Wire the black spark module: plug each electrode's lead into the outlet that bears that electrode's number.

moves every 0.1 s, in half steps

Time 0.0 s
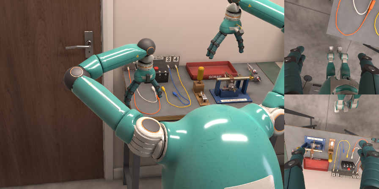C534 R593673585500600500407500464126t500425646i512574647m488574647e657642557 L511720565500600500593500536126t500575645i512426647m488426647e451675523

hold
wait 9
B500501502
B501505507
B501511513
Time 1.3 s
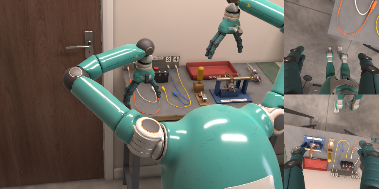C534 R591673585500600500407500463126t500425646i512574647m488574647e655642557 L509720564500600500593500537126t500575645i512426647m488426647e450675522

B502516520
B502521526
B503525532
B503529536
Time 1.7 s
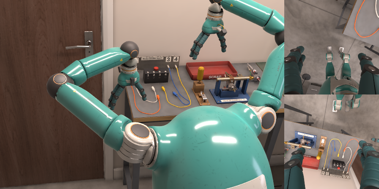C534 R573673583500600500410500456126t500425646i512574647m488574647e641642560 L493720556500600500589500545126t500575645i512426647m488426647e439675510

B503532540
B503534543
B503536546
B504537547
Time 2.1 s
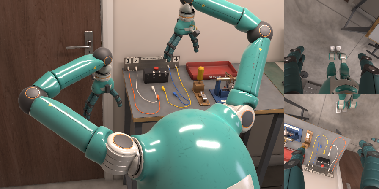C534 R544673577500600500417500444126t500425646i512574647m488574647e616642564 L469720540500600500583500556126t500575645i512426647m488426647e421675488

B504537547
B503537547
B503536545
B503533542
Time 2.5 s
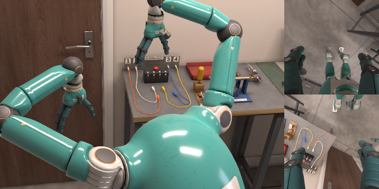C534 R515673567500600500425500433126t500425646i512574647m488574647e588642564 L446720520500600501574500567126t500575645i512426647m488426647e406675462

B503530538
B503527534
B502523529
B502518523
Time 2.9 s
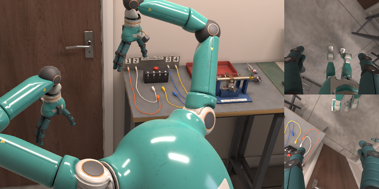C534 R496673558500600500432500426126t500425646i512574647m488574647e567642561 L431720504500600501568500574126t500575645i512426647m488426647e397675441

B502513517
B501508511
hold
hold
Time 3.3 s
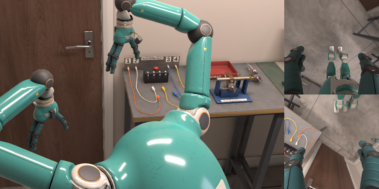C534 R491673555500600500434500425126t500425646i512574647m488574647e560642560 L428720499500600501565500576126t500575645i512426647m488426647e394675433

hold
hold
hold
hold
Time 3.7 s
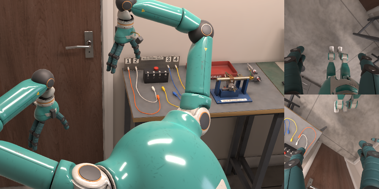C534 R491673555500600500434500425126t500425646i512574647m488574647e560642560 L428720500500600500566500576126t500575645i512426647m488426647e395675434

hold
R501500502t500501500i500499500m500499500
R508500511500504500500t500509500i500491500m500491500
R518500524500508500500t500512500i500488500m500488500
R532504543500512500500t500511500i500489500m500489500
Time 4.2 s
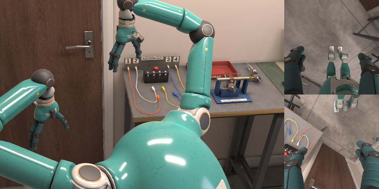C534 R493673557500600500432500426116t500433646i512566647m488566647e562643561 L428720500500600500566500576126t500575645i512426647m488426647e394675434

R547510560500514500500t500508499i500490499m500490499
R552520566500516500500t500507500i500489500m500489500
R552528566500516500500t500506500i500489500m500489500
R548534564500514500500t500506500i500488500m500488500
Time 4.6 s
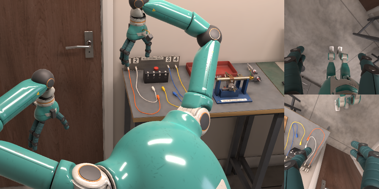C534 R503677571500600500424500435094t500442646i512553647m488553647e571650566 L428720500500600500566500576126t500575645i512426647m488426647e394675434

R547540562500514500500t500507500i500489497m500489497
R544546559502516499500t500508499i500489492m500489492
R543548558502516499500t500508499i500488486m500488486
R542550556500514500500t500509498i500488487m500488487
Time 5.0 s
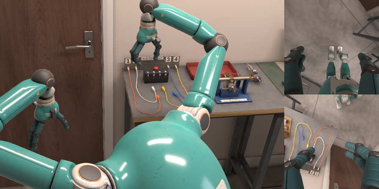C534 R513687584500600500417500444070t500451645i512538640m488538640e579660570 L428720500500600500566500576126t500575645i512426647m488426647e394675434

R542554556500514500500t500509494i500489491m500489491
R541556554500514500500t500509491i500489496m500489496
R539556553502516499500t500511487i500490499m500490499
R540558550502516499500t500511489i500494499m500494499
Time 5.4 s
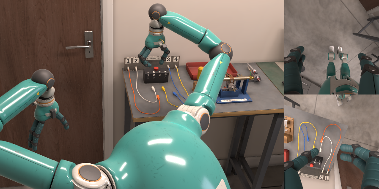C534 R522699596500600500412500453045t500463636i512525631m488525631e586671574 L428720500500600500566500576126t500575645i512426647m488426647e394675434

R539562548500514500500t500509493i500495500m500495500
R536564548500514500500t500507497i500496500m500496500
R536564548500516500500t500505500e524538499
R535564546502516499500t500505500
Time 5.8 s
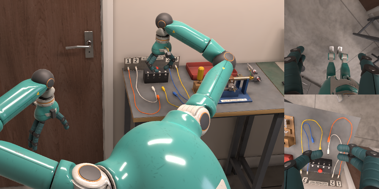C534 R530712606500600499407499463029t500473629i512519631m488519631e592681575 L428720500500600500566500576126t500575645i512426647m488426647e394675434

R534566545502516499500t500503500
R531570542500514500500t500506498i500497498m500497498
R530572540500514500500t500503500i500499500m500499500
R525568534500516500500t500503499i500497499m500497499
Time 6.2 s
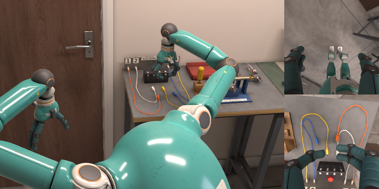C534 R537727615500600499404500474022t500478628i512517630m488517630e596687574 L428720500500600500566500576126t500575645i512426647m488426647e394675434

R520562527502516499500t500507497i500494498m500494498
R513546518503512500500t500501500i500499500m500499500
R506530508501508502500t500501501i500503501m500503501
R501514502
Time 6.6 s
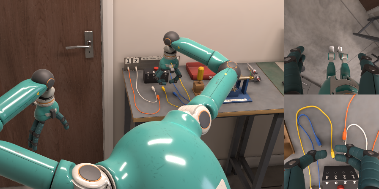C534 R540737619500600500401500483017t500481628i512515630m488515630e598691573 L428720500500600500566500576126t500575645i512426647m488426647e394675434

R500504500500502500500i500503501m500503501
hold
hold
R511506492501500494500
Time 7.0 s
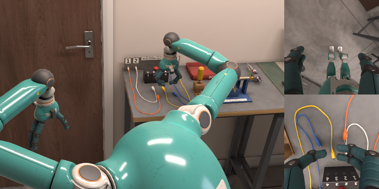C534 R540738619500600500401500484020t500481629i512518630m488518630e598691573 L428720500500600500566500576126t500575645i512426647m488426647e394675434

R521516484502502489500
R526534481502504483500
R524546482503504480500
R516552488503506480500
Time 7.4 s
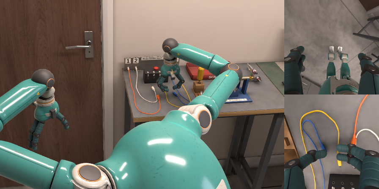C534 R545744616511599502402511486020t500481629i512518630m488518630e600693572 L428720500500600500566500576126t500575645i512426647m488426647e394675434

R506548495503506480500
R500536497502504483500
R500522497500502487500
R502510489
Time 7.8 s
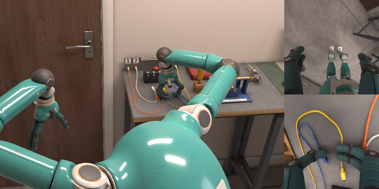C534 R546752615523597503403523489020t500481629i512518630m488518630e596687574 L428720500500600500566500576126t500575645i512426647m488426647e394675434

R503504478
R508504461500500500500
R511504447i500501501
R512504439m500502501
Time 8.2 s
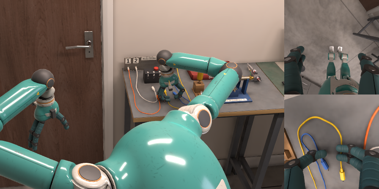C534 R547752607524597503403524490019t500481629i512517630m488517630e600692572 L428720500500600500566500576126t500575645i512426647m488426647e394675434

R512504439
R512504439m500502502e526516481
R510504440i500502502e520500483
R508504451e515498486
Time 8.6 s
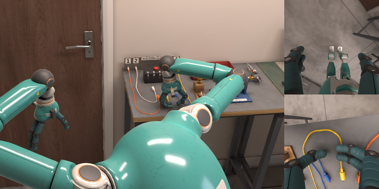C534 R549752595524597504403524490019t500481629i512517630m488517630e606696568 L428720500500600500566500576126t500575645i512426647m488426647e394675434

R508504467i500503502m500503502
R505506484m500503502
hold
Ri500503502
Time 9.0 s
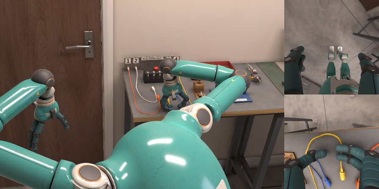C534 R550752591523597503403523490019t500481629i512517630m488517630e607697567 L428720500500600500566500576126t500575645i512426647m488426647e394675434

hold
R502502496i500504502m500504503
R499490498e498488501
R491474504e494472505
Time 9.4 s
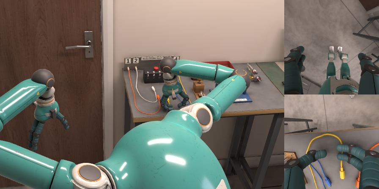C534 R550751591524597503403524490022t500481629i512520632m488520632e607696567 L428720500500600500566500576126t500575645i512426647m488426647e394675434

R469456518499498506500m500502501e478464514
R447446532498496514500i500499499m500499498
R434452542497496522500i500498499m500498498
R431468544496494528500
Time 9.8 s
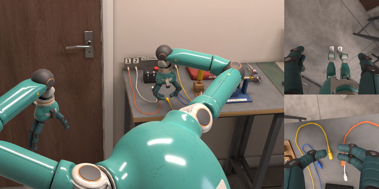C534 R538741598512599501402512487021t500481629i512520631m488519631e601689571 L428720500500600500566500576126t500575645i512426647m488426647e394675434

R448492534496494525500
R471508522499496518500m500499500
R489508508500498510500
R497504502
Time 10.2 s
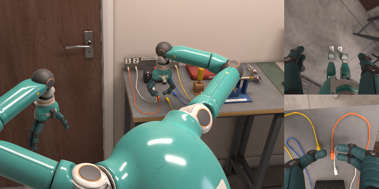C534 R532741602501600500401501484021t500481629i512519631m488519631e599688572 L428720500500600500566500576126t500575645i512426647m488426647e394675434

hold
R500500500
R503500498
R516508491501502494500
R528520484502506486500
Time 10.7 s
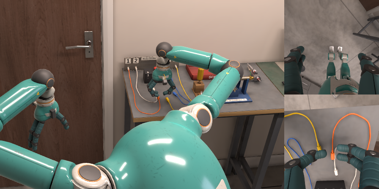C534 R533742601502600500401502484021t500481629i512519631m488518631e600689571 L428720500500600500566500576126t500575645i512426647m488426647e394675434

R527540482503508478500
R519552486504510472500
R508544494504508475500
R502528496501506482500
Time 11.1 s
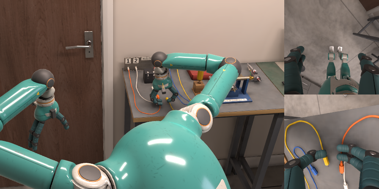C534 R538751598520598502402520491021t500481629i512519631m488518631e596685573 L428720500500600500566500576126t500575645i512426647m488426647e394675434

R503512480500504490500
R508506461
R511504452
R510504453i500501501
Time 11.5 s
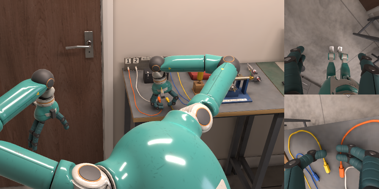C534 R539752592524597502403524493019t500481629i512517630m488517630e597685573 L428720500500600500566500576126t500575645i512426647m488426647e394675434

R504504469m500502501
hold
R502504496m500503502
Ri500502502
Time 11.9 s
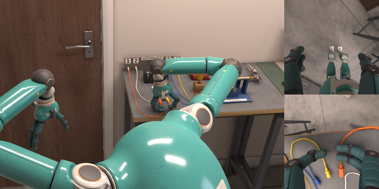C534 R539752588524597502403524493019t500481629i512517630m488517630e598686572 L428720500500600500566500576126t500575645i512426647m488426647e394675434

hold
Ri500503502
Rm500504502
R502502499
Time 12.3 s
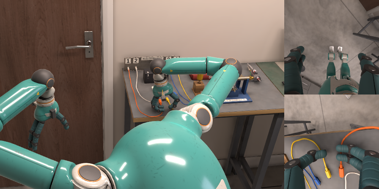C534 R539752588524597502403524493019t500481629i512517630m488517630e598686572 L428720500500600500566500576126t500575645i512426647m488426647e394675434

R498488501i500503502
R493470508498498501500m500504502
R478450531498496514500i500501501m500501501
R466444551498494527500i500499499m500498499
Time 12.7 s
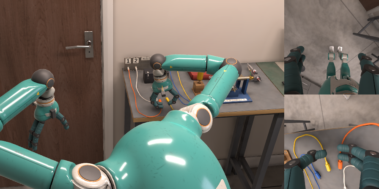C534 R537746591520598502402520491022t500481629i512520632m488521632e598687572 L428720499500600500566500576126t500575645i512426647m488426647e394675434

R472468546497492532500
R484500529497492530500e522522489
R494510515499496518500e520518490
Ri500499500e509508496
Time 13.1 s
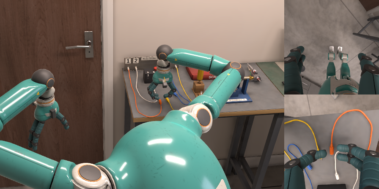C534 R533743598500600500401500487021t500481629i512519631m488519631e601690571 L428720500500600500566500576126t500575645i512426647m488426647e394675434

R497500500
hold
R500502500
R502516499500502497500t500503499i500497499m500497499
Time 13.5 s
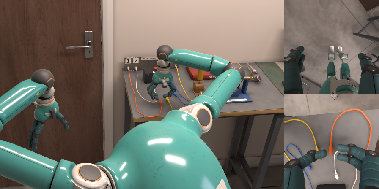C534 R532743598500600500401500487020t500481629i512518631m488519631e601690571 L428720500500600500566500576126t500575645i512426647m488426647e394675434

R503530498499504496500t500502501i500498500m500498500
R502540499501504494500t500503499i500496499m500497499
R501542502502506493500t500499500i500499500m500500501
R500532500501506492500t500499500m500499500
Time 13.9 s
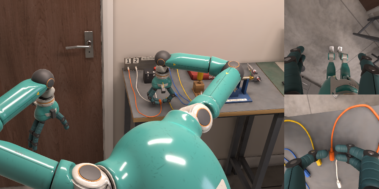C534 R533751598504600501401504490015t500483629i512515630m488516630e600689572 L428720500500600500566500576126t500575645i512426647m488426647e394675434

R500520500t500499501i500501500
R500508500500502497500
hold
Rm500501501
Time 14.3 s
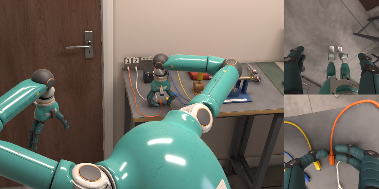C534 R533753598507600501401507492016t500482630i512516630m488516630e598687572 L428720500500600500566500576126t500575645i512426647m488426647e394675434

Ri500501501
R500502500
R500504500
R500508500
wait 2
Rt500505500i500498502m500497502
Ri500496501m500496501
Rt500505500
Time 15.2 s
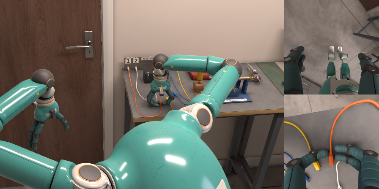C534 R533754598506600501401507492011t500486630i512514630m488513630e598687572 L428720499500600500566500576126t500575645i512426647m488426647e394675434

Rt500504500i500496501m500496501
Rt500499500i500496501m500501501
Ri500496501
Ri500496501
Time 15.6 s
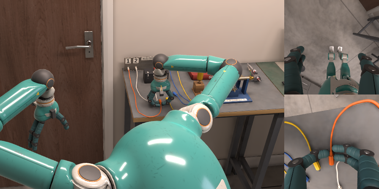C534 R533754598507600501401507492007t500486630i512508630m488512630e598687572 L428720499500600500566500576126t500575645i512426647m488426647e394675434

Ri500496501
Ri500496501
Ri500496501
Ri500496501
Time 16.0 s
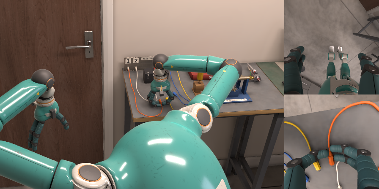C534 R533754598507600501401507492006t500485630i512504630m488512630e598687572 L428720499500600500566500576126t500575645i512426647m488426647e394675434

Rt500501500i500500501
Rt500508496i500496497m500496498
Rt500515491i500491494m500490495
R503504500t500518488i500487491m500486493
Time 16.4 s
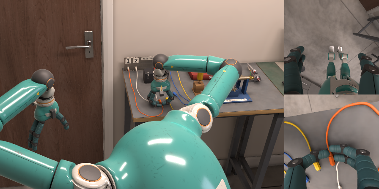C534 R533754598507600501401507492002t500488629i512503629m488511629e598687572 L428720499500600500566500576126t500575645i512426647m488426647e394675434

R501496502
R500484503t500516490
R496466511501500502500t500514491i500488493m500488494
R491454522501502502500t500511493i500491495m500491495
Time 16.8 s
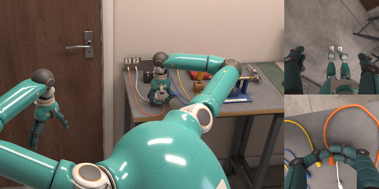C534 R533750599507600501401507492000t500490628i512502629m488510630e598687572 L428720500500600500566500576126t500575645i512426647m488426647e394675434

R481454542501502504500m500490495
R473462558502504503500t500511493
R470476567502504503500i500490494
R468488571502504503500
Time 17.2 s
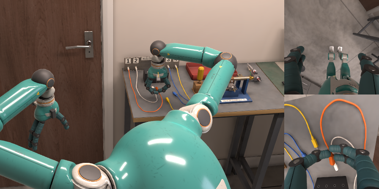C534 R528742610504600502400504495000t500490628i512502630m488511630e591680575 L428720500500600500566500576126t500575645i512426647m488426647e394675434

R471500574504502505500
R472508573504502505500t500512492m500489494e437460509
R476514568504504505500t500514491i500488493m500488493e438474511
R480518560504504505500i500489493
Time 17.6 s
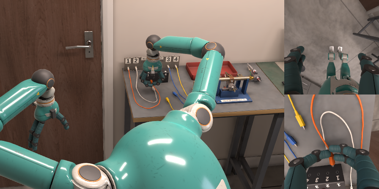C534 R522744626502600503400502497000t500490628i512502630m488511630e577671577 L428720500500600500566500576126t500575645i512426647m488426647e394675434

R488516544i500488493
R495512526502502503500
R497506512t500511493i500490494m500489495
Rt500512493
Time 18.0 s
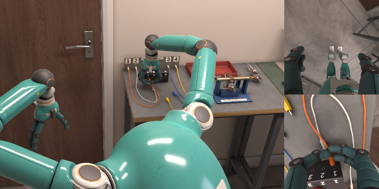C534 R520746632499600504400499499000t500490629i512502630m488511630e571670578 L428720500500600500566500576126t500575645i512426647m488426647e394675434

hold
hold
R498500501494492499500
R498500504492486499500
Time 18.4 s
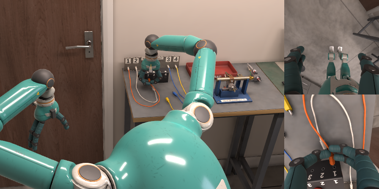C534 R520746632499600503400499497000t500490629i512502630m488511631e570670578 L428720500500600500566500576126t500575645i512426647m488426647e394675434

R498502507493488498500
R500502507
R500502507
R500502510
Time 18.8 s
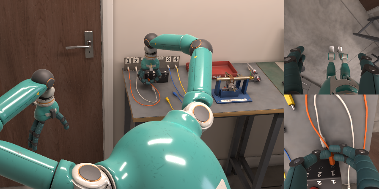C534 R520747634500600500400500491000t500490629i512502630m488511631e566670579 L428720500500600500566500576126t500575645i512426647m488426647e394675434

R497502512
R496500518
R496498521t500514491i500488493m500487493
R496498525t500516489i500487491m500486492
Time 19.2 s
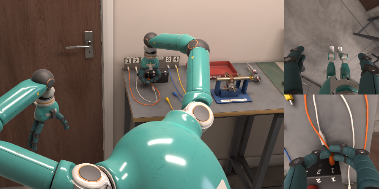C534 R519747636501600500400500491000t500490629i512502630m488510631e563670579 L428720499500600501566500576126t500575645i512426647m488426647e394675434

R497500520t500517488i500486490m500485491
Ri500486490
hold
hold
R499500506
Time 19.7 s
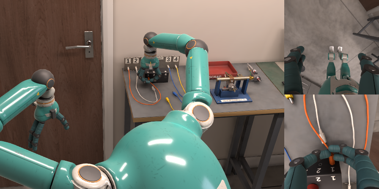C534 R519747637501600499400501491000t500490629i512501630m488510631e562670580 L428720499500600501566500576126t500575645i512426647m488426647e394675434

R502500496
R501500494
hold
Rt500514490i500488492m500487492
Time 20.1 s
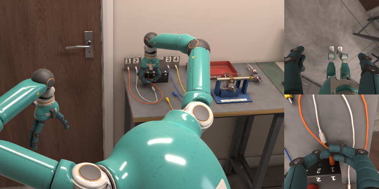C534 R519747636500600500400500491000t500490629i512501630m488510631e564670579 L428720500500600500566500576126t500575645i512426647m488426647e394675434

Rt500514491m500487493
Rt500514490m500487492
R502500499t500509493i500495494m500492494
Rt500499499i500507499m500501498
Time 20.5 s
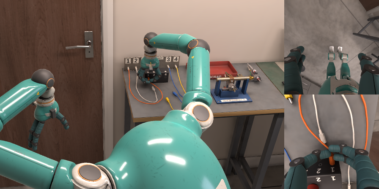C534 R519747636500600500400500491000t500490629i512502631m488511631e564670579 L428720500500600500566500576126t500575645i512426647m488426647e394675434

R500500500t500491501i500512499m500507499
R500498500t500490502i500516500m500507500
R502486496t500490502i500513501m500507500
R506474488500498500500t500496500i500507501m500503501
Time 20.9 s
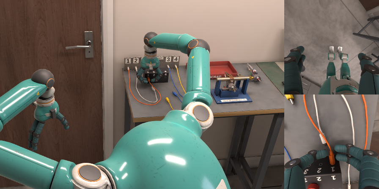C534 R519746636500600500400500491019t500481630i512516630m488517630e564670579 L428720500500600500566500576126t500575645i512426647m488426647e394675434

R523466468500488500500m500501500
R538468454500478500500t500501499
R533496460500472500500
R519524478500474500500
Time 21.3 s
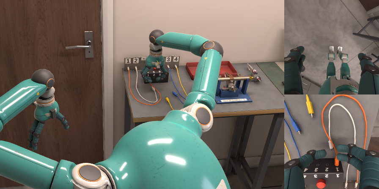C534 R525741628500600501403500478021t500480629i512519630m488518631e578671577 L428720499500600500566500576126t500575645i512426647m488426647e394675434

R507526492499484498500
hold
hold
hold
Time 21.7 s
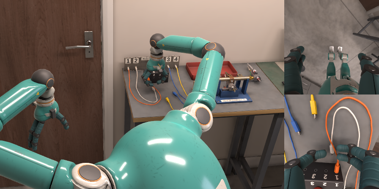C534 R526744627500600500404500471021t500481629i512519630m488518630e579672577 L428720500500600500566500576126t500575645i512426647m488426647e394675434

R518500504t500501500i500499500m500499500
R537500510t500505497i500496498m500496498
R550506513t500502499i500498499m500498499
R547512512t500506497i500495498m500495498
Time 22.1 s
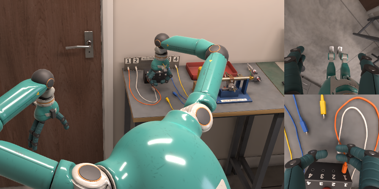C534 R533744629500600500404500471016t500484628i512516629m488516629e584675576 L428720500500600500566500576126t500575645i512426647m488426647e394675434

R530520507500498500500t500500501i500500501m500500501
R510524500t500503499i500497499m500497499
R488520494500500500500t500497502i500502501m500502501
R470512490i500501501
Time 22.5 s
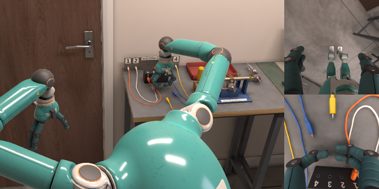C534 R536749629500600500405500470012t500485628i512514629m488514629e586676576 L428720500500600500566500576126t500575645i512426647m488426647e394675434

R462506489
R462504489i500501501m500501501
R467506490
R477510492m500501501
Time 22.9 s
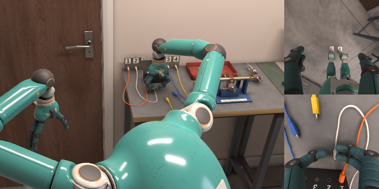C534 R528750627500600500404500470016t500483629i512516630m488515630e580673577 L428720500500600500566500576126t500575645i512426647m488426647e394675434

R488514497m500501501
R494516499
R500514500m500501501
R500510500
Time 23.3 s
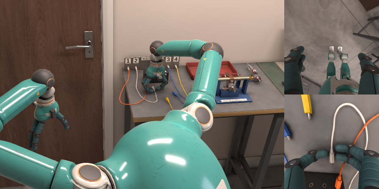C534 R526753627500600500404500470016t500482629i512516631m488516631e578672577 L428720500500600500566500576126t500575645i512426647m488426647e394675434

Rm500501501
hold
hold
Rt500505500i500495500m500495500
hold
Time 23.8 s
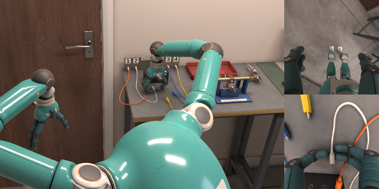C534 R526754627500600500404500470015t500483629i512516631m488516631e577672577 L428720500500600500566500576126t500575645i512426647m488426647e394675434

Ri500495500m500494499
Rt500503500i500495500m500494499
Rt500498500i500495500m500500499
Ri500495500
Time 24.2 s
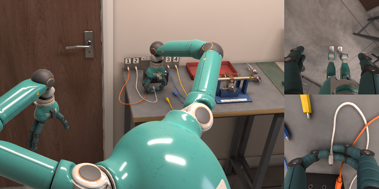C534 R526754627500600500404500470007t500487630i512509631m488511631e577672577 L428720500500600500566500576126t500575645i512426647m488426647e394675434

Ri500495500
Ri500495500
Ri500495500
Ri500495499
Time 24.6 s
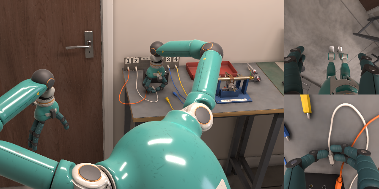C534 R526754627500600500404500470007t500484629i512504631m488513630e577672577 L428720500500600500566500576126t500575645i512426647m488426647e394675434

Rt500507497i500496497m500495498
Rt500512494i500493495m500491496
R500498500t500510495i500495496m500493497
R500492500t500510495i500493495m500492496
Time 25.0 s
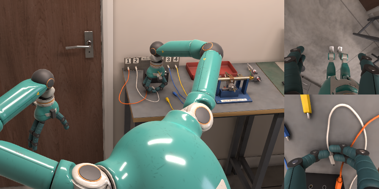C534 R526753627500600500404500470003t500487629i512502630m488511630e577672577 L428720500500600500566500576126t500575645i512426647m488426647e394675434

R500484497t500512493i500491494m500490495
R500474497t500513493m500489495
R500466497501504504500i500490494
R503462500498510511500
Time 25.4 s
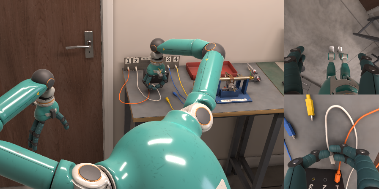C534 R526748626499600500404499471002t500488629i512503630m488511630e580673577 L428720500500600500566500576126t500575645i512426647m488426647e394675434

R503468508496516521500t500513492m500488494
R504478522495520526500
R504494529494522529500
R504510529494524529500
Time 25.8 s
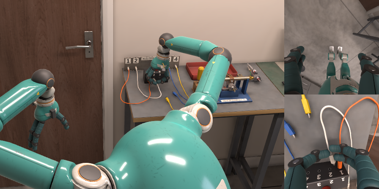C534 R527743630481598498403481485002t500488629i512502631m488511631e587677576 L428720500500600500566500576126t500575645i512426647m488426647e394675434

R504518525496522528500
R502516516497518522500
R502510506498512514500
hold
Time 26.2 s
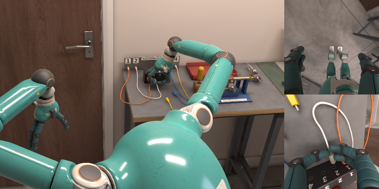C534 R527747633465594499406465499002t500488629i512502631m488511631e591681575 L428720500500600500566500576126t500575645i512426647m488426647e394675434

hold
hold
R499496506498504501500
R497494510496508501500
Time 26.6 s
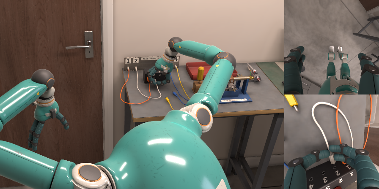C534 R527746634464593499407464500002t500488629i512502631m488511631e591681575 L428720500500600500566500576126t500575645i512426647m488426647e394675434

R497498510497508500500
R496502508
R496502508
R499502508
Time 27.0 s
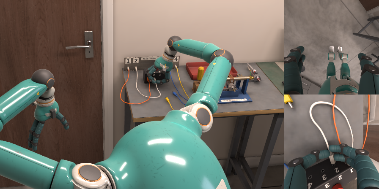C534 R526746636464593499407464504002t500488629i512502631m488511631e588678576 L428720500500600500566500576126t500575645i512426647m488426647e394675434

R500502513
R499500518
R498500524t500515490i500488492m500487493
R496500528t500517488i500487491m500486492
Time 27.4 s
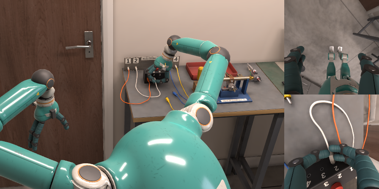C534 R526746638465594499407465504002t500488630i512502631m488511630e584676576 L428720499500600501566500576126t500575645i512426647m488426647e394675434

R497500522t500518487i500486490m500484491
hold
Ri500486490
hold
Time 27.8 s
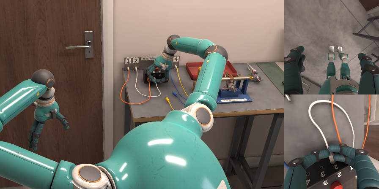C534 R526746638465594498406465504001t500488630i512501630m488511630e582675577 L428720499500600501566500575126t500575645i512426647m488426647e394675434

hold
R499500506
R500500497
R499500496
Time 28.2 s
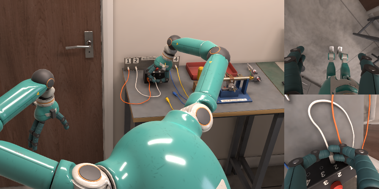C534 R526746638464593500407464504001t500488630i512501630m488511630e585676576 L428720500500600500566500576126t500575645i512426647m488426647e394675434

R499500496
hold
hold
R500500500
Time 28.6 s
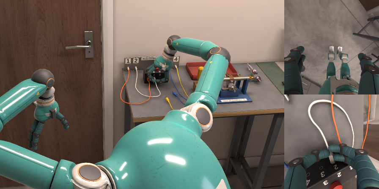C534 R525746638464593499407464504001t500488630i512501631m488511630e585676576 L428720500500600500566500576126t500575645i512426647m488426647e394675434

Rt500513491i500493494m500490494
Rt500502496i500506498m500500498
R502498499t500494500i500515500m500507500
R503492498t500492500i500516500m500508500
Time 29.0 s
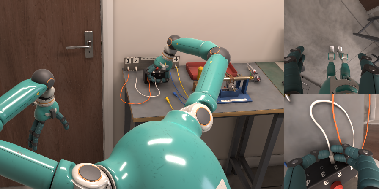C534 R526746638464593499407465504009t500486629i512509630m488514630e585676576 L428720500500600500566500576126t500575645i512426647m488426647e394675434

R508486494499498498500t500492501i500514501m500508501
R521478484501492494500t500496501i500506501m500503501
R534472475503484488500t500499500
R550474463504476482500e546542488
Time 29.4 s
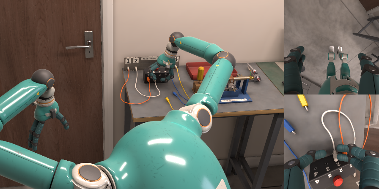C534 R531741634470595498405470496022t500480630i512519631m488519631e591681575 L428720500500600500566500576126t500575645i512426647m488426647e394675434

R560480453504472479500e550544483
R564490449506470478500e550540477
R565498447506470478500e544538479
R563510448505470476500
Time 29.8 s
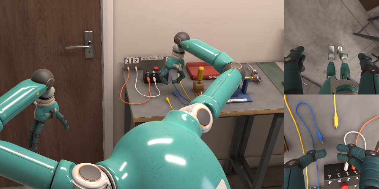C534 R545739623486599498405486474021t500480629i512518631m488518631e602690570 L428720500500600501565500576126t500575645i512426647m488426647e394675434

R557518453505470476500
R540526467504476479500
R520524483504482485500
R505514494501490492500
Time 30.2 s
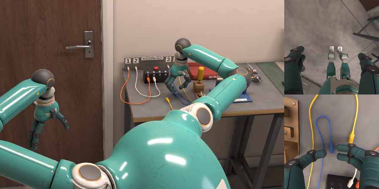C534 R553744617500600500409500458021t500480629i512518631m488518631e607694567 L428720500500600500566500576126t500575645i512426647m488426647e394674434

hold
hold
hold
R501514502500498500500t500502499i500498499m500498499
R501530502t500505498i500496498m500496498
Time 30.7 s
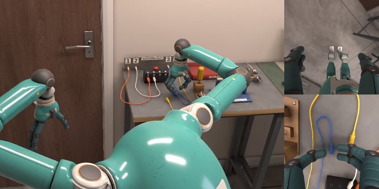C534 R553745617500600500410500457021t500480629i512518631m488518631e607694567 L428720500500600500566500576126t500575645i512426647m488426647e395674434

R503538500500496500500t500503499i500498499m500498499
R503538500498496501500t500505498i500497498m500496498
R500530500498496501500t500506497i500495498m500495498
R498518501t500499501i500500501m500500501
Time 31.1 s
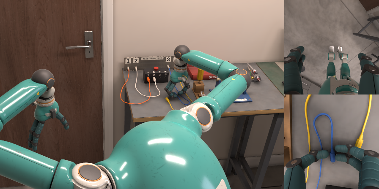C534 R553753617500600499411500455011t500486627i512514629m488514629e608695567 L428720500500600500566500576126t500575645i512426647m488426647e394674434

R500508500i500502502m500502502
Rt500495503m500504502
hold
hold
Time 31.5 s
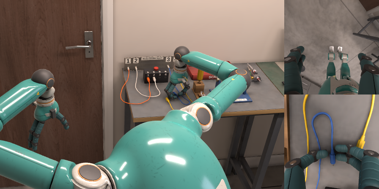C534 R553754617500600500411500454016t500483629i512516630m488516630e608696567 L428720500500600500566500576126t500575645i512426647m488426647e394674434

hold
hold
hold
Rt500506500i500495500m500495500
hold
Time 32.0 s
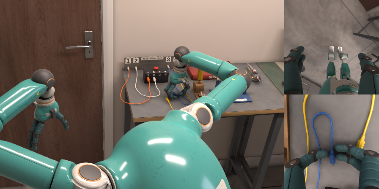C534 R553753617500600500411500455015t500483629i512516631m488516631e608696567 L428720500500600500566500576126t500575645i512426647m488426647e394674434

Ri500495500m500495500
Rt500503500i500495500m500499500
Rt500498500i500495500m500501500
Ri500495500
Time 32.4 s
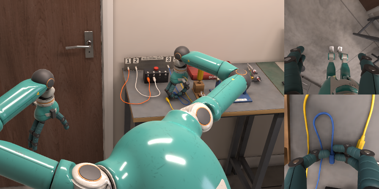C534 R553753617500600500411500455007t500487630i512510631m488514631e608696567 L428720500500600500566500576126t500575645i512426647m488426647e394674434

Ri500495500
Ri500495500
Ri500495500
Rt500506498i500496498m500495498
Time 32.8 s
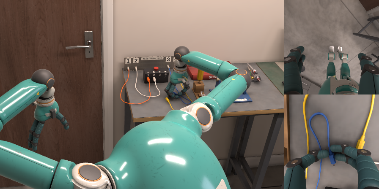C534 R553753617500600500411500455007t500485629i512505631m488514631e608696567 L428720500500600500566500576126t500575645i512426647m488426647e394674434

Rt500509495i500495495m500492496
Rt500510495i500494495m500491496
R500496500t500511494i500493495m500490495
R500488497t500512494i500491495m500489495
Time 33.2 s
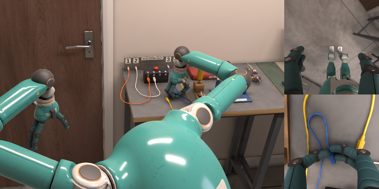C534 R553753617500600500411500454003t500488628i512504630m488512630e608696567 L428720500500600500566500576126t500575645i512426647m488426647e394674434

R501474494t500512493
R501458492
R492450499500502503500
R476452515499510508500m500488494
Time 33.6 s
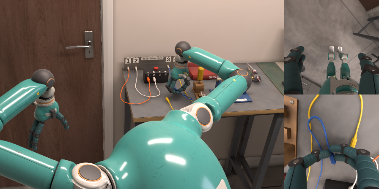C534 R553745616499600500411499455002t500489629i512504630m488512631e608695566 L428720500500600500566500576126t500575645i512426647m488426647e394674434

R462466533496520515500i500490494
R454484542494526519500
R451498544494528522500
R452508546494528522500
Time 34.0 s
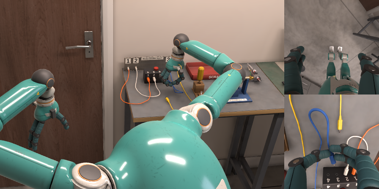C534 R543741624486599497405485471002t500489629i512503630m488512631e601690571 L428720500500600500566500576126t500575645i512426647m488426647e394674434

R456514545495530524500t500514491i500489493m500487493
R464518545495530524500t500516490i500488492m500486492
R475518536496526521500t500517488i500487491m500485491
R486516525498522517500
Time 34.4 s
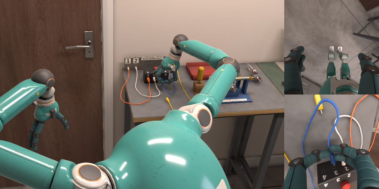C534 R535745633469595497405469493001t500489629i512503630m488512630e596686574 L428720500500600500566500576126t500575645i512426647m488426647e395674434

R495510514498514511500t500516489i500487492m500485492
R499506506499506506500t500512492i500490494m500488494
hold
R500500500
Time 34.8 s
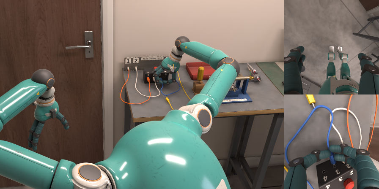C534 R534746635464593499407464499001t500489629i512503630m488512631e596687574 L428720500500600500566500576126t500575645i512426647m488426647e395674434

hold
hold
R498500504497502500500
R498502507496504501500
R496502508
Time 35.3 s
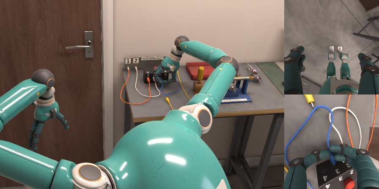C534 R534746636464593498407464501001t500489629i512503630m488512631e595685574 L428720500500600500566500576126t500575645i512426647m488426647e395674434

R496502508
R497500510
R498502511
R498500514
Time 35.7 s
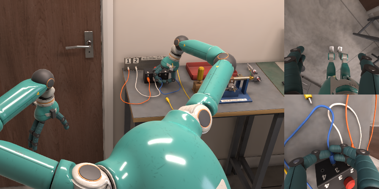C534 R533747637464593497407464502001t500489629i512503630m488512630e591682575 L428720499500600500566500576126t500575645i512426647m488426647e394674434

R496500518t500513491e468472507
R496500525t500515490i500488492m500487493e459468508
R496498525t500517488i500487491m500485492
R496498518m500484491
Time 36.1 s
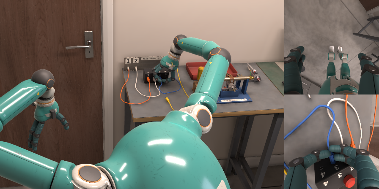C534 R533747639465593496407465502001t500489629i512503630m488511630e585677576 L428720499500600501566500575126t500575645i512426647m488426647e394675434

hold
R498498517i500487491
hold
hold
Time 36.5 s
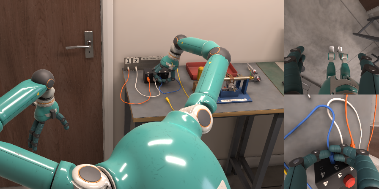C534 R533747639464593496407464502001t500489629i512503630m488511630e585676576 L428720499500600501566500576126t500575645i512426647m488426647e394675434

R501498504
R502500496
R501500494500500500500
hold
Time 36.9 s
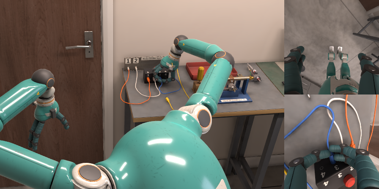C534 R533747639464593498407464502001t500489629i512503630m488511630e590681576 L428720500500600500565500576126t500575645i512426647m488426647e394675434

hold
hold
R500500500i500487491
Rt500512491i500493494m500490494
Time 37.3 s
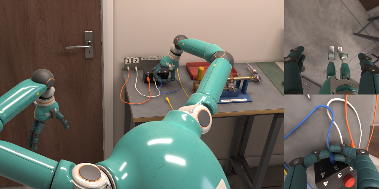C534 R533747639464593498407464502001t500489629i512503630m488511630e589680576 L428720500500600500566500576126t500575645i512426647m488426647e394675434

R500500500t500501497i500506499m500499498
R500498500t500493500i500513500m500506500
R502492496t500491500i500514500m500507500
R507486490t500491501i500513501m500507500
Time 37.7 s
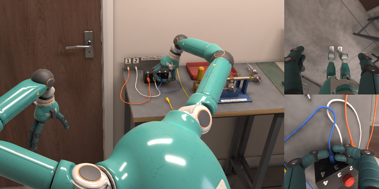C534 R533746639464593498407464502013t500484629i512512630m488515630e590681576 L428720500500600500566500576126t500575645i512426647m488426647e394675434

R512478473501494494500t500495501i500506501m500504501
R519472456500490487500t500499500m500501500
R521474434504486482500
R522480419504484479500m500499500
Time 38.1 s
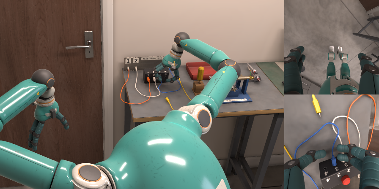C534 R537741630472596497404472495022t500480629i512518631m488519630e599690573 L428720500500600500566500576126t500575645i512426647m488426647e394675434

R521488412505484476500
R519496411504482475500
R516510411502482476500
R514520415503482478500
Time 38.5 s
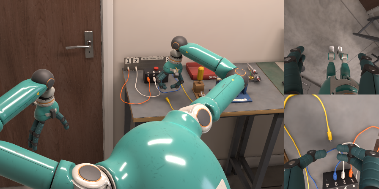C534 R542740611489599499402489482021t500480629i512518631m488518631e606696568 L428720500500600500566500576126t500575645i512426647m488426647e394675434

R510524440503484480500
R504524469501488484500
R499516488
hold
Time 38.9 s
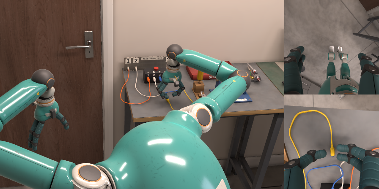C534 R543744602500600500404500474021t500480629i512518631m488518631e608697567 L428720500500600500566500576126t500575645i512426647m488426647e394675434

R500500500
hold
R500502500
R499512506t500503499i500497499m500497499
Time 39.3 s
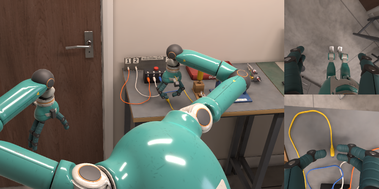C534 R543744602500600500404500474021t500480629i512518631m488518631e608697567 L428720500500600500566500576126t500575645i512426647m488426647e394675434

R497526510t500502500i500498500m500498500
R497536510t500504498i500496498m500496498
R499538506t500501501i500499501m500500501
R501530502t500503499i500497499m500497499e503498498
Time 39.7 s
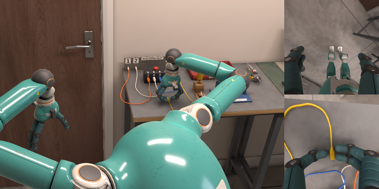C534 R543751604500600500404500474015t500483628i512515630m488515630e607697567 L428720500500600500566500576126t500575645i512426647m488426647e394675434

R502520499t500499501i500501501m500501501e503496498
hold
hold
hold
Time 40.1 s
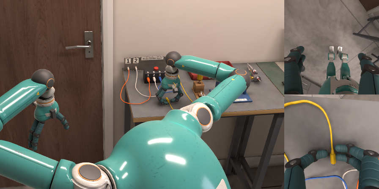C534 R543754604500600500404500473016t500483629i512516630m488516630e607696567 L428720500500600500566500576126t500575645i512426647m488426647e395674434

hold
Rt500504500i500496500m500496500
Rt500505500i500495500m500495500
Ri500495500m500500501
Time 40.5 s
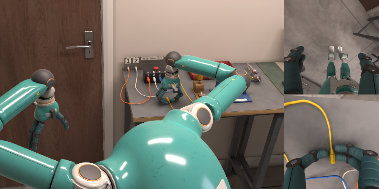C534 R543753604500600500404500474011t500485629i512514631m488514630e607696567 L428720500500600500566500576126t500575645i512426647m488426647e395674434

Rt500504500i500495500m500502500
Rt500498500i500495500
Ri500495500
Ri500495500
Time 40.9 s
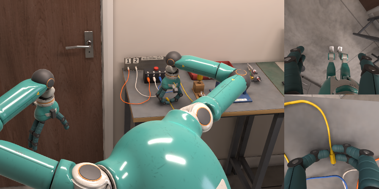C534 R543753604500600500404500474009t500486629i512508631m488516631e607696567 L428720500500600500566500576126t500575645i512426647m488426647e395674434

Ri500495500
Ri500495500
Ri500495500
Rt500504498i500498498m500497498
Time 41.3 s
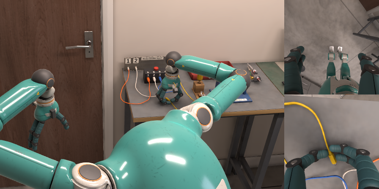C534 R543753604500600500404500474008t500485629i512503631m488516631e607696567 L428720500500600500566500576126t500575645i512426647m488426647e395674434

Rt500511494i500494495m500491496
Rt500514492i500492493m500489495
hold
Rt500512494i500491495m500491496
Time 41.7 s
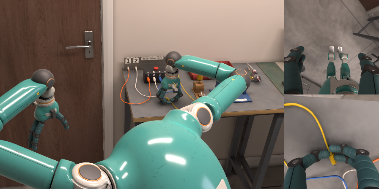C534 R543753604500600500404500474002t500488628i512502630m488513629e607696567 L428720500500600500566500576126t500575645i512426647m488426647e395674434

R499492498t500512493i500490494
R500478497m500490496
R501458492t500512493
R501446494m500489495
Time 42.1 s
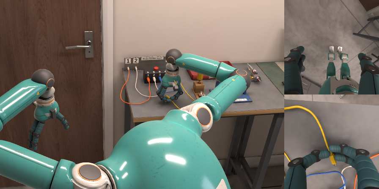C534 R543749603500600500404500474002t500489628i512502630m488513630e608696567 L428720500500600500566500576126t500575645i512426647m488426647e395674434

R500450523499504506500
R499462556498508511500
R499482573496512518500
R499498578497514522500
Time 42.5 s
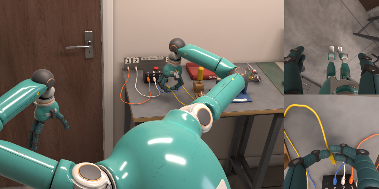C534 R543741612492600498403492479002t500489629i512503630m488513630e605695568 L428720500500600500566500576126t500575645i512426647m488426647e395674434

R498508581497516522500
R499514578497518522500t500514491i500488492m500488494
R498518571498518524500t500516489i500486491m500487493
R498522564500516523500t500517488m500486492
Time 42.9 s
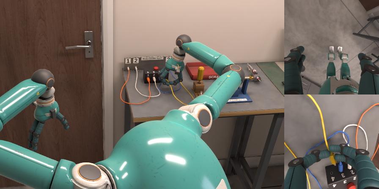C534 R542743629475597497404474492001t500489629i512502630m488513630e601693571 L428720500500600500566500576126t500575645i512426647m488426647e395674434

R499520546499514518500i500486490
R499514526500510513500
R498508511500506507500i500485490
hold
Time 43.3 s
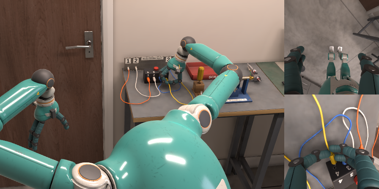C534 R541747636465594499406465499001t500489629i512502630m488512630e600694572 L428720500500600500566500576126t500575645i512426647m488426647e395674434

R500500500
hold
hold
R500498503494506499500
R499496508489512498500
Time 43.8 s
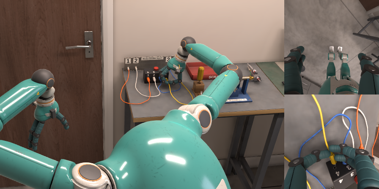C534 R541747636465594498406465502001t500489629i512502630m488512630e599693573 L428720500500600500566500576126t500575645i512426647m488426647e395674434

R498496511e477472512
R497500510
R499502508
R497500510
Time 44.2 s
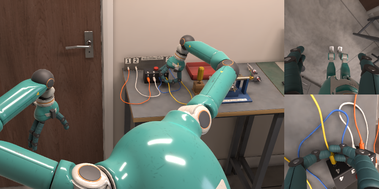C534 R541746638465594496406465506001t500489629i512502630m488512630e596689574 L428720500500600500566500576126t500575645i512426647m488426647e394675434

R497502512
R496500515498500501500
R495500516497498502500e449432508
R496498525500500500500e425408506
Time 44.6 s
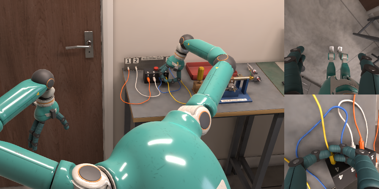C534 R540747639465593494407465506001t500489629i512502630m488512629e590681576 L428720499500600500566500576126t500575645i512426647m488426647e394675434

R498496527504502499500e438432504
Re473472500
R499496518506502501500
hold
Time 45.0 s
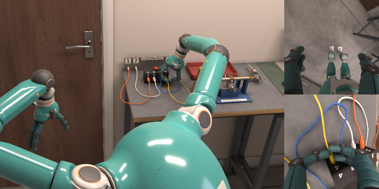C534 R540747640465594494406466507001t500489629i512502630m488512629e583673576 L428720499500600501566500576126t500575645i512426647m488426647e394675434

hold
R496498505503500500500e492480496
R499500496e492466489
R501500494501500502500
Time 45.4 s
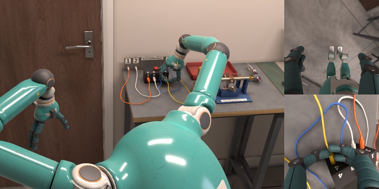C534 R540747640465594496406466506001t500489629i512502630m488512629e582669575 L428720499500600501566500576126t500575645i512426647m488426647e394675434

hold
hold
hold
R500500500t500517488i500486490
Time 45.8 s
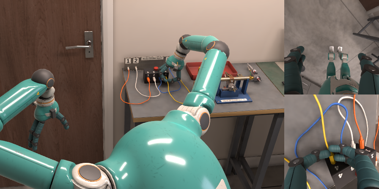C534 R540747640465594496407465506001t500489629i512502630m488512630e582669575 L428720500500600500566500576126t500575645i512426647m488426647e394675434

Rt500509494i500495495m500493496
Rt500494498i500512499m500506499
R502498499t500483501i500525501m500514501
R503492498t500481501i500524500m500516501
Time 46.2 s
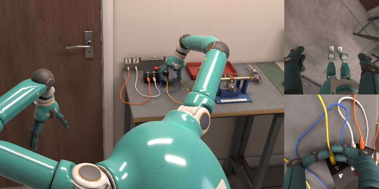C534 R540747640465594496406465506012t500484628i512510630m488516629e582669575 L428720500500600500566500576126t500575645i512426647m488426647e394675434

R505480494t500485502i500518501m500513502
R507464480502496493500t500494501m500506501
R508450461503492488500
R503444438504490482500
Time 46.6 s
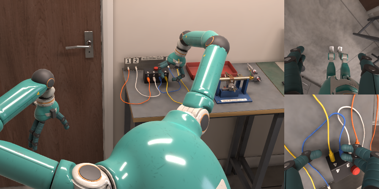C534 R542740636469595496405469503041t500470630i512528631m488528631e580659570 L428720500500600500566500576126t500575645i512426647m488426647e394675434

R499446418504488479500t500501500e481410434
R495452406503488478500e497424430
R491460404503486478500e510444433
R487468410505486476500e510458440
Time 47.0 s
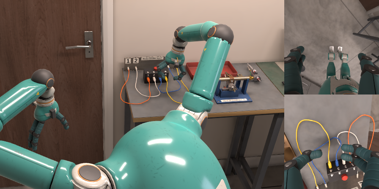C534 R541730617485599498401485493040t500471630i512528631m488528631e579642555 L428720500500600500566500576126t500575645i512426647m488426647e394675434

R483474418503486478500e514472452
R487482440501488482500e514486472
R492490463502492486500e512498489
R496496485501496492500e506502498
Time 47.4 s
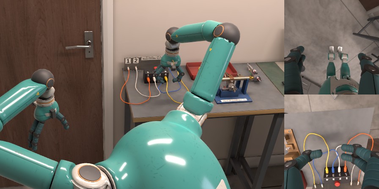C534 R539725604499600500401499485040t500471630i512528631m488528631e581638548 L428720499500600500566500576126t500575645i512426647m488426647e394675434

hold
R500500500
hold
R498502501t500504500i500496500m500496500
R491502512500502497500t500505500i500495500m500495500e499512518
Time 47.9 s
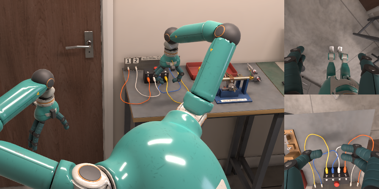C534 R539725603500600500401500484039t500472630i512528631m488527631e582639548 L428720500500600500566500576126t500575645i512426647m488426647e394675434

R484504525501504492500i500495500m500495500e498524537
R471508542502504489500t500503500i500495500m500495500e494544562
R460512557502504486500i500495500m500495500e483558578
R458514561503504488500t500502500i500495500m500495500e472560576
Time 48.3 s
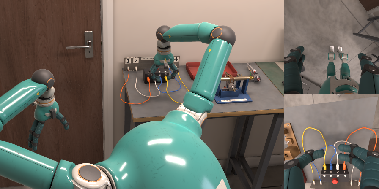C534 R533727612508600501401508487028t500476630i512522631m488521631e580647560 L428720499500600500566500576126t500575645i512426647m488426647e394675434

R462516556503504488500t500503499m500497500e464552562
R464514549503504490500t500504499e448532544
R464518549503504490500t500501498i500498499m500498499e423510527
R459524553504504489500t500499500i500499500m500499500e406504521
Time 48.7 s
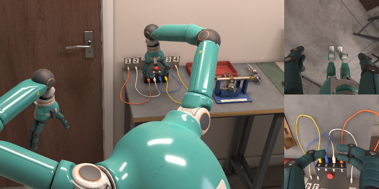C534 R526730623516599503402516491022t500480629i512518630m488518631e568654570 L428720500500600500566500576126t500575645i512426647m488426647e394675434

R458530554503504488500t500501499i500498499m500498499e397516522
R461538554505504486500t500500501i500501500m500501500e405534523
R468542547505504486500t500502500m500501500e419548525
R483536530503504488500t500501501e446542518
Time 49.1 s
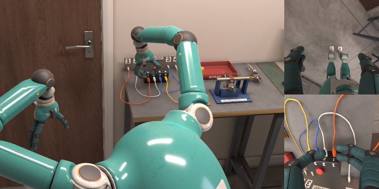C534 R518737634526596504404527494021t500479629i512518630m488518630e547661575 L428720500500600500566500576126t500575645i512426647m488426647e394675434

R494526515501502492500e472526509
R499512506502502496500
hold
hold
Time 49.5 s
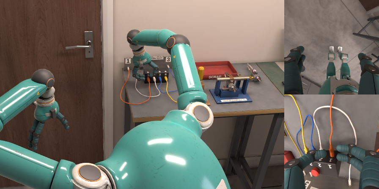C534 R518741636531595505405531496021t500480630i512518630m488518630e543664576 L428720500500600500566500576126t500575645i512426647m488426647e394675434

hold
R506510501
R508520501t500504498i500498499m500498499e513512508
R511526502t500502500i500498500m500498500e519516508
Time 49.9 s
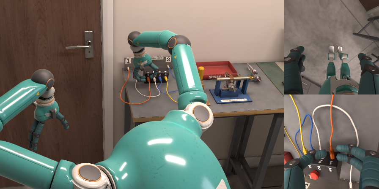C534 R519743637530595505405531496019t500482629i512518630m488518630e544665577 L428720500500600500566500576126t500575645i512426647m488426647e394675434

R511526502t500504498i500497499m500497499e517516510
R508520501t500507497i500494498m500494498e513514508
R504514499t500501500i500499500m500499500e509510506
R502508499500498500500t500503499i500497499m500497499
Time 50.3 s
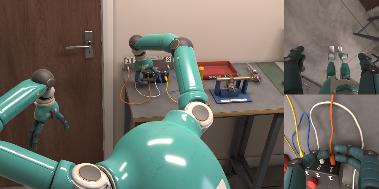C534 R520747637530595505405531496011t500486628i512514629m488514629e547668579 L428720500500600500566500576126t500575645i512426647m488426647e394675434

Rt500496502i500502502m500503502
hold
hold
Rt500504501i500497501m500497501
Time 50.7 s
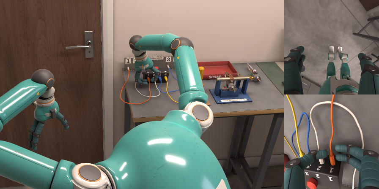C534 R520747637530595505405531495016t500483629i512515631m488516631e547668579 L428720500500600500566500576126t500575645i512426647m488426647e394675434

Ri500495500m500495500
Rt500505500i500495500
Rt500504500i500495500m500500499
Rt500499500i500495500
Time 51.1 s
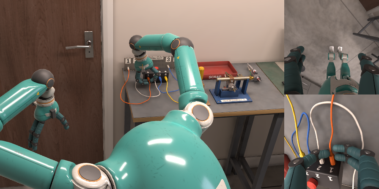C534 R520747637530595505405531495007t500488630i512510631m488514631e547668579 L428720500500600500566500576126t500575645i512426647m488426647e394675434

Ri500495500
Rt500499500i500497500
Rt500506497i500497498m500495498
Rt500512492i500493494m500490495
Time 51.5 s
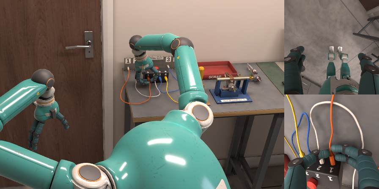C534 R520747637530595505405531495004t500489629i512506630m488513630e547668579 L428720500500600500566500576126t500575645i512426647m488426647e394675434

Rt500515491i500490493m500487494
R500500503
R498500507t500512492i500490494
R497500512t500513491i500489493m500486493
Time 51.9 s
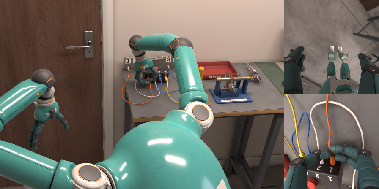C534 R520747637531595505405531495001t500491628i512505629m488513630e547669579 L428720499500600501566500576126t500575645i512426647m488426647e394675434

R497500520t500515489i500488492m500485492
R495498524
R495500524
R495500524
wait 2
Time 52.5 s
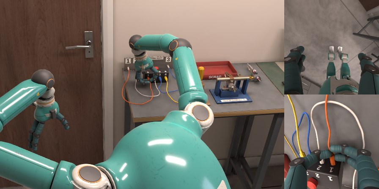C534 R520747637531595504405531495000t500491628i512504629m488512630e545670579 L428720499500600501566500576126t500575645i512426647m488426647e394675434

R498500511e511502502
R502500499e528498501
R500500497e518500501
hold
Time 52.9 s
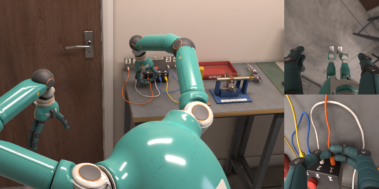C534 R520747637530595505405531495000t500492628i512505629m488513630e549669579 L428720500500600500566500576126t500575645i512426647m488426647e394675434

hold
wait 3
R502500499
R503500498
hold
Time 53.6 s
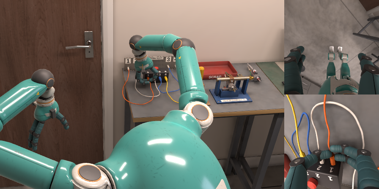C534 R520747637530595505405530495000t500492627i512505629m488513630e549669579 L428720500500600500566500576126t500575645i512426647m488426647e394675434

hold
hold
hold
hold
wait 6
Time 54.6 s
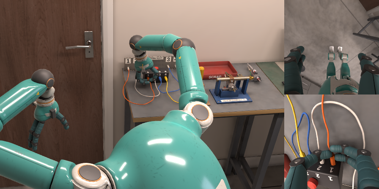C534 R520747637530595505405530495000t500492627i512505629m488513630e549669579 L428720500500600500566500576126t500575645i512426647m488426647e394675434

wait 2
Rt500511492i500491494m500487493
R502500499t500500498i500504498m500498497
Rt500484502i500516501m500511500
Rt500479503i500521501m500514500
Rt500479503i500521501m500516501
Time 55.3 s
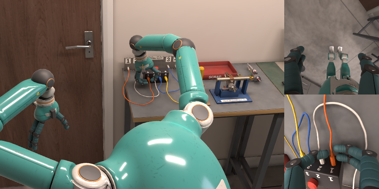C534 R521747636530595505405531495020t500481629i512516630m488520630e549669579 L428720500500600500566500576126t500575645i512426647m488426647e394675434

Rt500489502i500512501m500509501
Rt500494501
Rm500500501
Rm500499500
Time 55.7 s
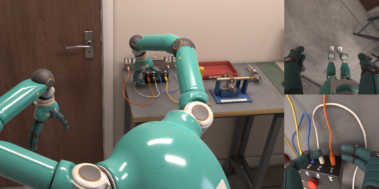C534 R520747636530595505405531495041t500470630i512528631m488529631e549669579 L428720500500600500566500576126t500575645i512426647m488426647e394675434

hold
Rt500499500
hold
R500496500
R498488497
R499474486500500503500t500501500
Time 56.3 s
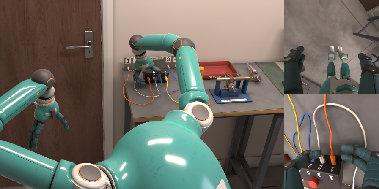C534 R520746636530595505405531496042t500469630i512528631m488528631e549669579 L428720500500600500566500576126t500575645i512426647m488426647e394675434

R506458471499498508500
R520448453497496512500t500502500
R535448434495494516500
R545456424494494519500
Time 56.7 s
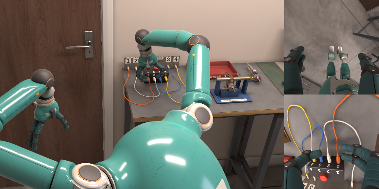C534 R524736626522598504403522492040t500470630i512528631m488528631e567665577 L428720500500600500566500576126t500575645i512426647m488426647e394675434

R552464419494492519500
R554472422494492519500
R552478429493492518500e602618486
R544486442494494515500e567588483
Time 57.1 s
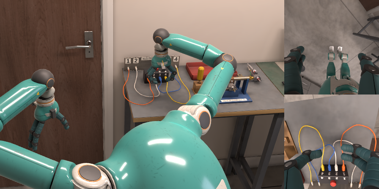C534 R534729610506600502401506486040t500471630i512528631m488528631e594686574 L428720500500600500566500576126t500575645i512426647m488426647e394675434

R533490460494496512500e544554482
R519494478496498508500e522524489
Re511508494
hold
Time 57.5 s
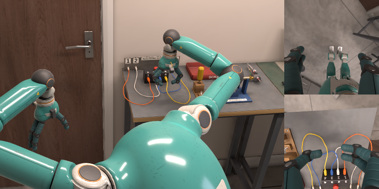C534 R538728604500600500401500484040t500471630i512528631m488528631e601693572 L428720499500600500565500576126t500575645i512426647m488426647e394675434

hold
hold
hold
hold
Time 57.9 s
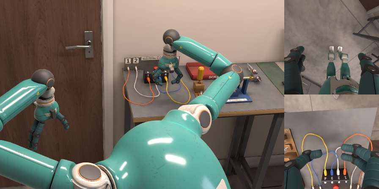C534 R538728604500600500401500484040t500471630i512528631m488528631e601693572 L428720500500600500566500576126t500575645i512426647m488426647e395674434

hold
hold
hold
hold
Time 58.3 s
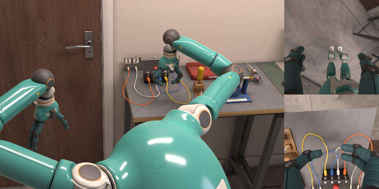C534 R538728604500600500401500484040t500471630i512528631m488528631e601693572 L428720500500600500566500576126t500575645i512426647m488426647e395674434

hold
hold
hold
hold
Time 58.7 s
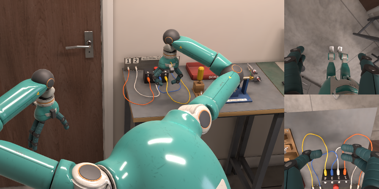C534 R538728604500600500401500484040t500471630i512528631m488528631e601693572 L428720500500600500566500576126t500575645i512426647m488426647e395674434

done
